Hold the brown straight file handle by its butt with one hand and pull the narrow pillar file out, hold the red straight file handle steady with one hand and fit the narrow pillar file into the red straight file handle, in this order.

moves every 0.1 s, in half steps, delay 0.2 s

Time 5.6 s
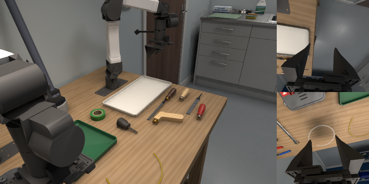C530 R456599316499600501553500585075 L519599525501600501554499584075

hold
R502498502500502498500 L503502494500496500500
R505496509501504492497 L504502487498490500497
R512494516505510485500 L510506475496480499500
R516488525506514477497 L514508462496470499500
R521484532507518473500 L520510455496464499500
R522480536507520471500 L522510453494460499495
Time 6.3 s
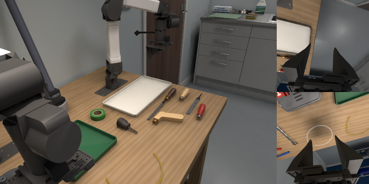C530 R458598319508600504557492582069 L521600520501600500543500590072

R523480534509520469500 L522512451494460499500
R522482536509520469495 L523512449494458497500
R522482538509518469500 L523512449494460497500
R520482538509520469497 L521514449494460499496
R522482538509520469500 L519514448494460501500
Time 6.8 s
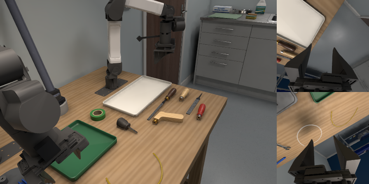C530 R464594328534594507565471570064 L526602509503600496510504599067

R522482538509520471500 L519514448494460499497
R522482538509518471500 L521514449494460499500
R522482538509518469495 L521514449494460499500
R522482538509520469500 L521514449492458499500
R520482536509520469500 L521514449492458499496
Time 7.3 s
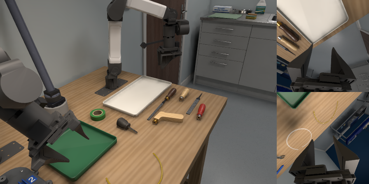C530 R470590336559581505565449556056 L531605496506600492476509597060

R522482536507520469500 L521512449494460499500
R520484536507518471495 L521512449494460499500
R520484538509518471500 L518512450494460501500
R520482536509520471497 L518514450494460501495
R520482536509520469500 L521512449494460499500
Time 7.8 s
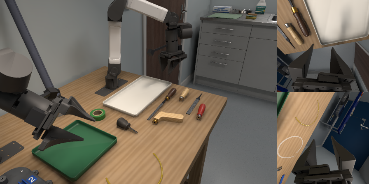C530 R475586345578563498557430542051 L536608484510599490445514582056

R520482536509520469500 L521514447494460499500
R519484534509520471500 L519512448494458499500
R519484534507520471497 L518510450494460499497
R514486527506516477500 L515508460494466499500
R509492518505512485500 L511506471496476497500
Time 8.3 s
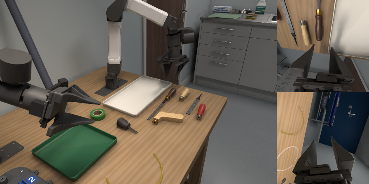C530 R481581353591541488542414528045 L541611471514598489420518557048

R505494509504508490500 L507504483498486498500
R501500504501504494500 L504500490500494500500
R500500502 L501498496500496500500
hold
hold
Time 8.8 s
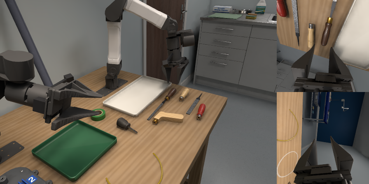C530 R482580355593533484536410524045 L542612467516598489414519547048

L502514498500500498497
L504530499500500498496
L502546498502500500500
L503556496
L502554498
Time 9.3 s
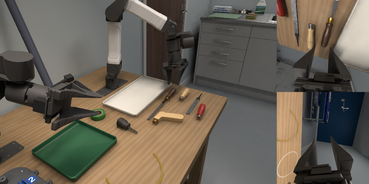C530 R482580355593533484536410524045 L543616467517598489414520547044

L500544500
L498528500
L498518500
hold
hold
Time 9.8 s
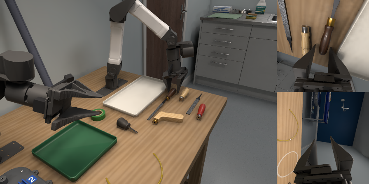C530 R482580355593533484536410524045 L543625467517598490414520547044

hold
L498504500500500502460
L498504500500500502460
L498504498500500502470
hold
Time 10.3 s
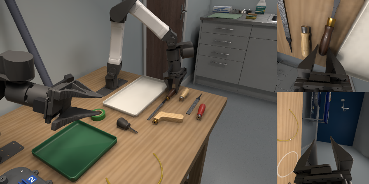C530 R482580355593533484536410524045 L543625467517598489414520547025

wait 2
R509500510501504496500 L498484500
R517500519502506490500 L500462498
R529504533505510483500 L504430487500498498500
R540508541506514479497 L510406473499498496500
R546510552506516475500 L515400444493498493500
R550510555507518473500 L517410420491498492500
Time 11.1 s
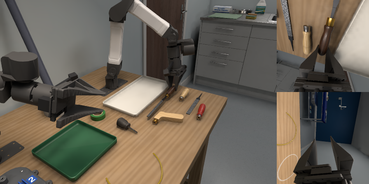C530 R486580360595526480530407520044 L543617466516598491413518546025

R551508557507518471500 L514420403489498494500
R551508557507518471500 L513422397489498492500
R551508557507518471500 L507428398489498492500
R553504559505518468496 L497430396489498492500
R551504557505516470500 L483436396487498492500
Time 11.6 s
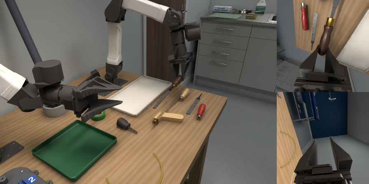C530 R498582373594506467510401511042 L547597446522596485414527544025

R546506554504514474500 L472440398487498492500
R534508542503512480500 L473454419489498494500
R522508528502508486500 L481464442491500494500
R512506516 L490476464
L497482481494500497500
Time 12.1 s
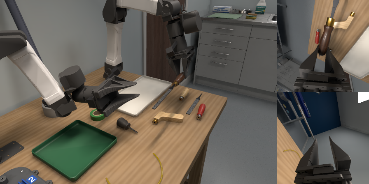C530 R509583385588488455490401507038 L542585424528594479415534540025

R501494504501500494500 L500488490
R500482502
hold
hold
R509474495504502487500
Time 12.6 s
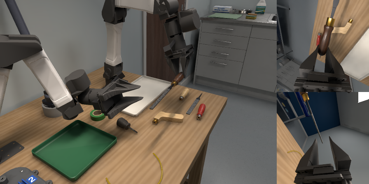C530 R511587387588491454494401509038 L541584421528593478416535540025

R522482491500502490500
R538494488495502493500
R552504478492504499497
R557510475491504503500
R555510475491504505491
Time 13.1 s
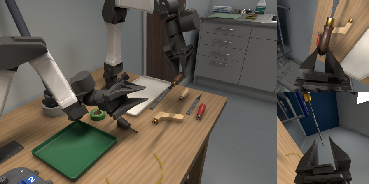C530 R518589385588489453495401514036 L541584421528593478416535540025

R549508476
R542504477
R530502481
R518502487
hold
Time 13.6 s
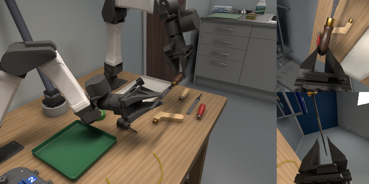C530 R529590379587489452497402518027 L541584421528593478416535540025

hold
R504504501
R504504501502500502472
hold
R501502496500500500500
hold
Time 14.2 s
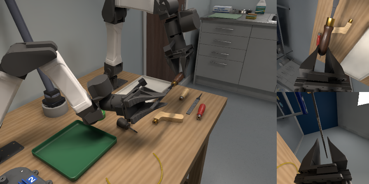C530 R530590379587489452498402518012 L541584421528593478416535540025

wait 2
R496508463500514502500 L517494519505492493500
R490512427501528504500 L533498544514484488500
R481514395501542504500 L544502568525478484500
R470518363503554505500 L555504594534470481500
R459518331503568505500 L568506619542464477500
R448520301505582505500 L578508643551458472500
R436522275505592505500 L586506664560454469500
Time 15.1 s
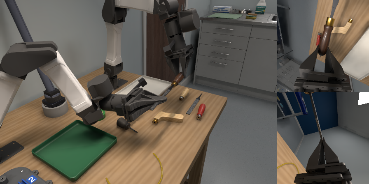C530 R530590377586490450498401517003 L542584423530593480415535539025

R425522253505602505500 L591506683566448468500
R416522237505610505500 L597504696571444465500
R408522223507616505500 L601502709575442464500
R401522214508622503500 L602502717579442462500
R417504288506594499500 L559494662558458477500
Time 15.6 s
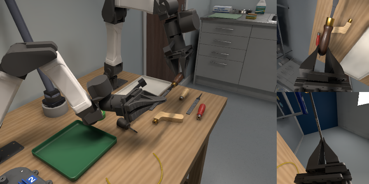C530 R529592374584492446501401517003 L544585426533593485415536538025

R454486436 L510490560
hold
L499492504
hold
L498496502
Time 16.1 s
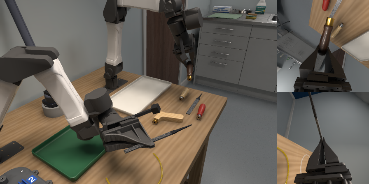C530 R517596338547496412512401511003 L556585452544587523411537528025

R496482513501498494500 L493504507500504502500
R493480527503492496500 L488518512496506510500
R490480547504484499500 L481536519491512521500
R488482563508476501500 L475548528485514528500
R485484579510470502500 L472556534483516532500
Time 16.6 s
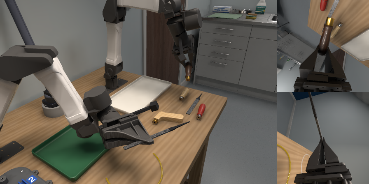C530 R516595342550497413513401511003 L554588453540589521411533530025

R484484583510468504500 L470558532480516533500
R482486584510468504500 L472560532480516533500
R482484584510468504500 L472562532480516533500
R484486585509470506500 L473564530483516532500
R486486583509472506500 L475566526485514530500
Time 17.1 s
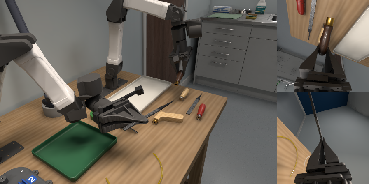C530 R512593361570505429515401508003 L547602462515599503409513539025

R492488572508476503500 L483574519489510520500
R500490561506482501500 L490578511492506511500
R508494548504490501500 L493568505
R516490537 L498550502
R518490527 L500532500500500502500
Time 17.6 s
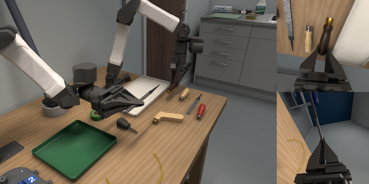C530 R510592378582512445519402507003 L543619467497600493411500546025

R513492518 L500518498500500502521
hold
L498504502
hold
hold
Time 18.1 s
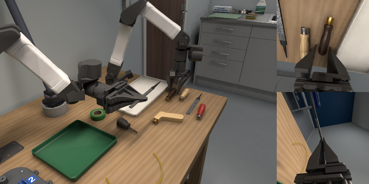C530 R513591383583512446519402507003 L543625467496600493411500546046

hold
hold
hold
L500484500
L501464496
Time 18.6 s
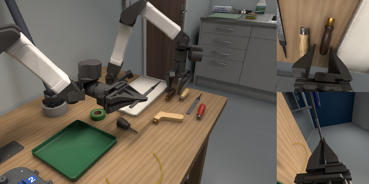C530 R513591383583512446519402507003 L543625467496600493411500546046

L506440487
L514428476500498498500
L525444449501496496500
L535468425501496494500
L542488406503494496500
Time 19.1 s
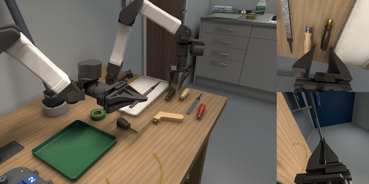C530 R513591383583512446519402507003 L544614463496600493411499546046

L545498400505494497500
L547502398505494497500
L547502398505494497503
L547502396504494499500
L543504400504494499500
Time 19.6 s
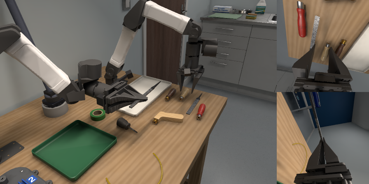C530 R513591383583512446519402507003 L555612440501600495409503541047

L533506422
L519506448502496498500
L507504471502498500500
L504502488
L503502494
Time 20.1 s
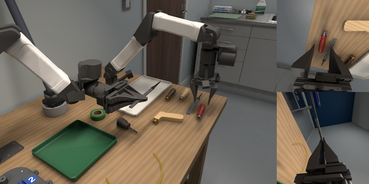C530 R513591383583512446519402507003 L564612421503600497407504537049

hold
hold
L498518498502500502497
L496534497503500505495
L494550499503500507500
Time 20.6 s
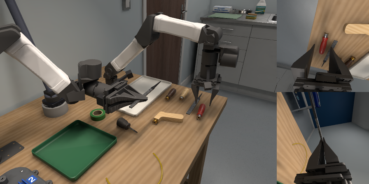C530 R513591383583512446519402507003 L564612420503600497407503538048

L494558499503502507500
L494554499
L498544500
L498530500
L496520497
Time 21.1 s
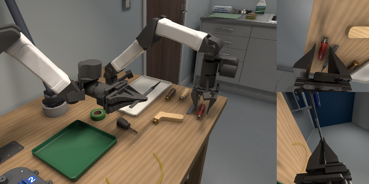C530 R513591383583512446519402507003 L563623420499600499408500538044

L498512500
L498508500500500502500
hold
L496506497500500502460
L498506500500500500460
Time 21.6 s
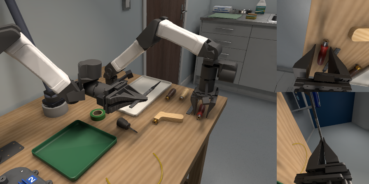C530 R513591383583512446519402507003 L563625420499600499408500538044

L496506497500502500465
hold
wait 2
L500484500500500500500
L498460502498500498500
L488430502497502495500
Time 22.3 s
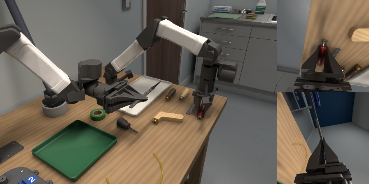C530 R513591383583512446519402507003 L563625420499600499408500538019

L475406506493504491500
L454398519490506486500
L428404529490508486500
L411416534489508490500
L407424533489508490500
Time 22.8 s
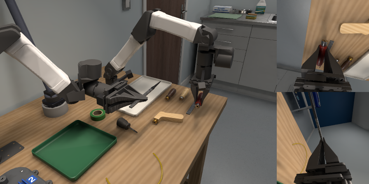C530 R513591383583512446519402507003 L557607423505600494409507541019

L410428532489508490500
L412430528491508490500
L424446506493506493500
L438464486495504495500
L458484475
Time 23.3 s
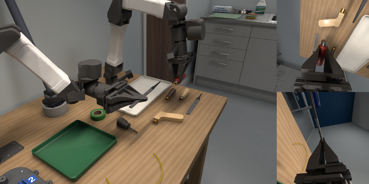C530 R513591383583512446519402507003 L535589430513598486413518545019

L473492477
L486496484
hold
hold
L498496498
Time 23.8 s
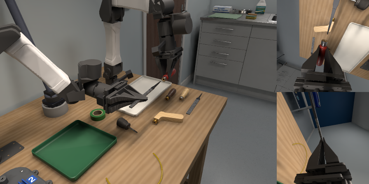C530 R513591383583512446519402507003 L528586425514598484413520546019

hold
hold
hold
R505494507 L500496500
R508494511
R510494512
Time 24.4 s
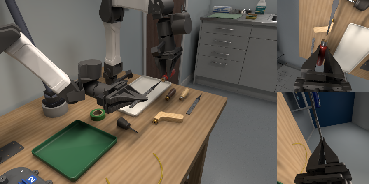C530 R513591383583512446519402507003 L527586425514598484413520546019

R509492510
R507492507
hold
R506492503505502497500
hold
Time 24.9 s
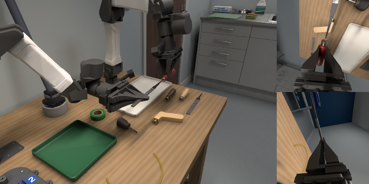C530 R514591385583512446519402507003 L527586425514598484413520546019

R504492503503500496500
hold
hold
hold
R501496504
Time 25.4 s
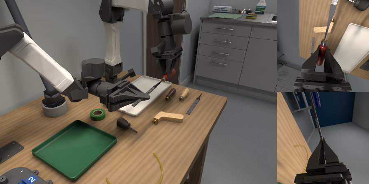C530 R515591385583513445519402506003 L527586425514598484413520546019

R501496506
R505496509
R508494513
R510492514
R508492513
hold
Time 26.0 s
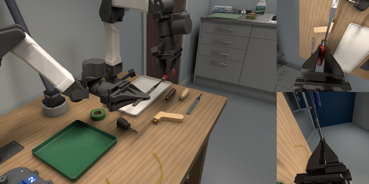C530 R515592387583513445519402506003 L527586425514598484413520546019

R505492505
hold
R503492507
hold
hold
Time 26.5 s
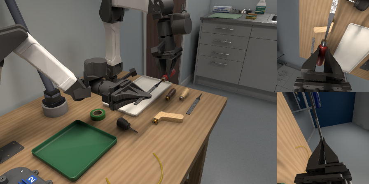C530 R516591388583512445519402506003 L527586425514598484413520546019

hold
R508494511
R513494520
R516494527
R515494531503498496500 L498496498498502500500
R514492549505488497500 L487490482491506503500
R512488575509472495500 L472482459483510507500
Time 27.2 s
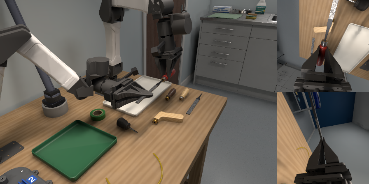C530 R518591391583512445518402506003 L527586425514598484413520546019

R509482607513458494500 L455474438471516514500
R507478641515444492500 L437462417460522520500
R503474677520430491500 L422450398449528526500
R499466713522416489500 L402440379438536530500
R494460748524402488500 L387426362429542537500
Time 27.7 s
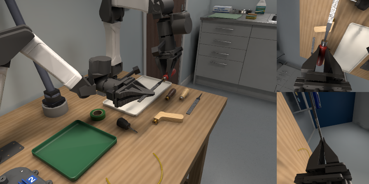C530 R519591393584512447517402505003 L527586424513598483414520546019

R486456783526388488500 L369414347420546544500
R475450814529374486500 L353404334413552548500
R466444841531364487500 L339392323406556553500
R458442854531356487500 L333386320402558555500
R452440865531352485500 L328380316399562556500
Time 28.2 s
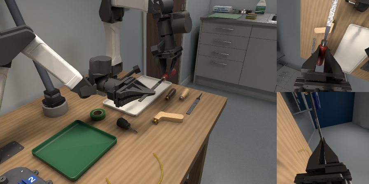C530 R519590395585511449515401503003 L526585423512597480414521547019

R455442861531354487500 L328380316
R459444848531358487500 L331384318401560557500
R468454819526370488500 L347398331411554550500
R479462786524384492500 L367414346420548544500
R487468749519400493500 L385430361431540537500
R495474714517414495500 L404444379442534533500
R499480678515428496500 L421456400451528526500
R503484640511442498500 L440468421462522520500
R505488604506458499500 L457480442473514514500
R505492568504472501500 L474488463485508508500
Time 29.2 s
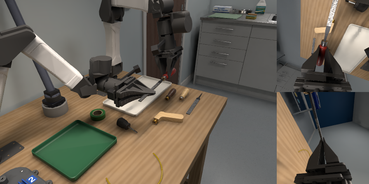C530 R519590394584512447516401504003 L527585424514597482414521547019

R501496531500486500500 L490496488495504503500
R499500496496500501500 L506504511504498499500
R492502462493514503500 L517508531513494494500
R488504437491526505500 L525512545520490491500
R484504437491526505500 L525512545522490489500
hold
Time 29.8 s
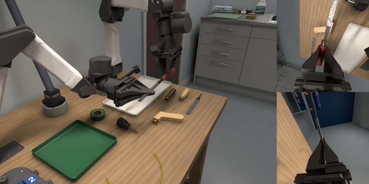C530 R519591392582512445517402504003 L528585426515598484413520546019

hold
hold
R492500472496512501500 L513504522509496495500
R498496500498500500533 L502500502500500498500
R499496504498498500500 L500500498500500500500
R498496502
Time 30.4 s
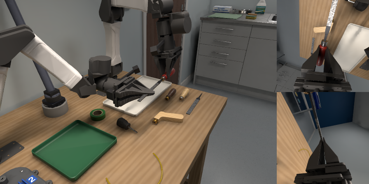C530 R519591393583512445517402505016 L527586425514598484413520546019

L504498503500500498500
R494498497
R479498503
R462494508
R451492514
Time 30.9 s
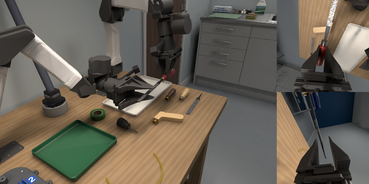C530 R518591393583512445517402505036 L527586425513598484414519546019

R451490514
R466494509
hold
hold
hold
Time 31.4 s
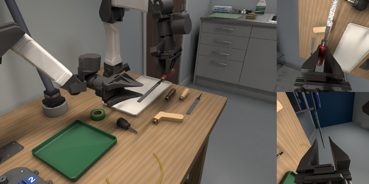C530 R509589396583511446517402506036 L527586425514598484414519546019

R493498493 L517506497500500498500
R486496486 L533518495502498500500
R478494476 L557534489503498505500
R472492463 L577546486505496505500
R465490452 L588556482507496507500
R460488445502500500500 L588558482507496507500
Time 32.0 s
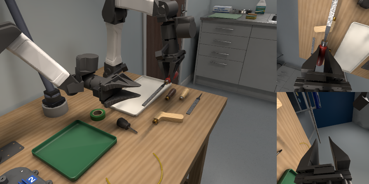C530 R506589393583512445517402506036 L534591425511599488413516546019

R457486442 L592560483507496507500
R457486440 L590562484507496509500
R457488442 L577568486507498509500
R455490442 L558572491507498509500
R455490442 L533572495507498509500
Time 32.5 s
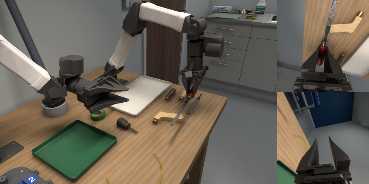C530 R497586379583512446517402505036 L556607421505600495410507544019

R455492442 L517568497
R458494446 L505554497501500504500
R463496455 L502538498
R473500467 L504524501
R481502479 L500514498500500502527
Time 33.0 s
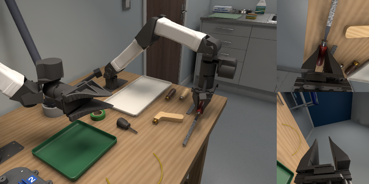C530 R487583366583511446516401504036 L562623420500600500410500543019

R490504488
hold
hold
R498504498
hold
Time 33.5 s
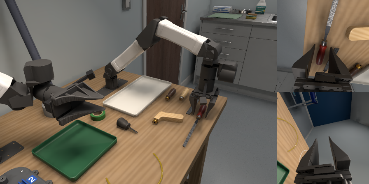C530 R484583362583512445517402504036 L562625420499600500410500543046

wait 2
L500490500498500500500
L500472500498500498500
L500440498497500495500
L504410501493500491509
L506392499491500482500
L506394499489500480505
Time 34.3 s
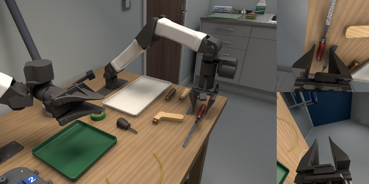C530 R484583362583512445517402504036 L562616420501600498410502543055

L504416501491500482500
L502444500492500487500
L501470504
hold
hold
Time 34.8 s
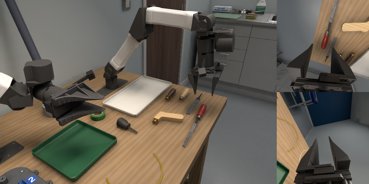C530 R484583362583512445517402504036 L563599420514599491411517542060

L500494500
hold
hold
hold
hold
hold
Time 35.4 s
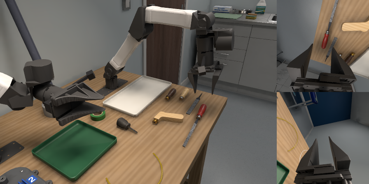C530 R484583362583512445517402504036 L563599420514599491411516542060

hold
hold
hold
hold
hold
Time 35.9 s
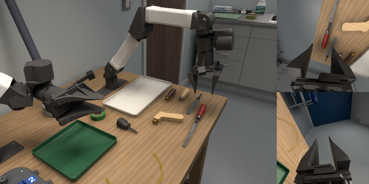C530 R484583362583512445517402504036 L563599420514599491411516542060

done
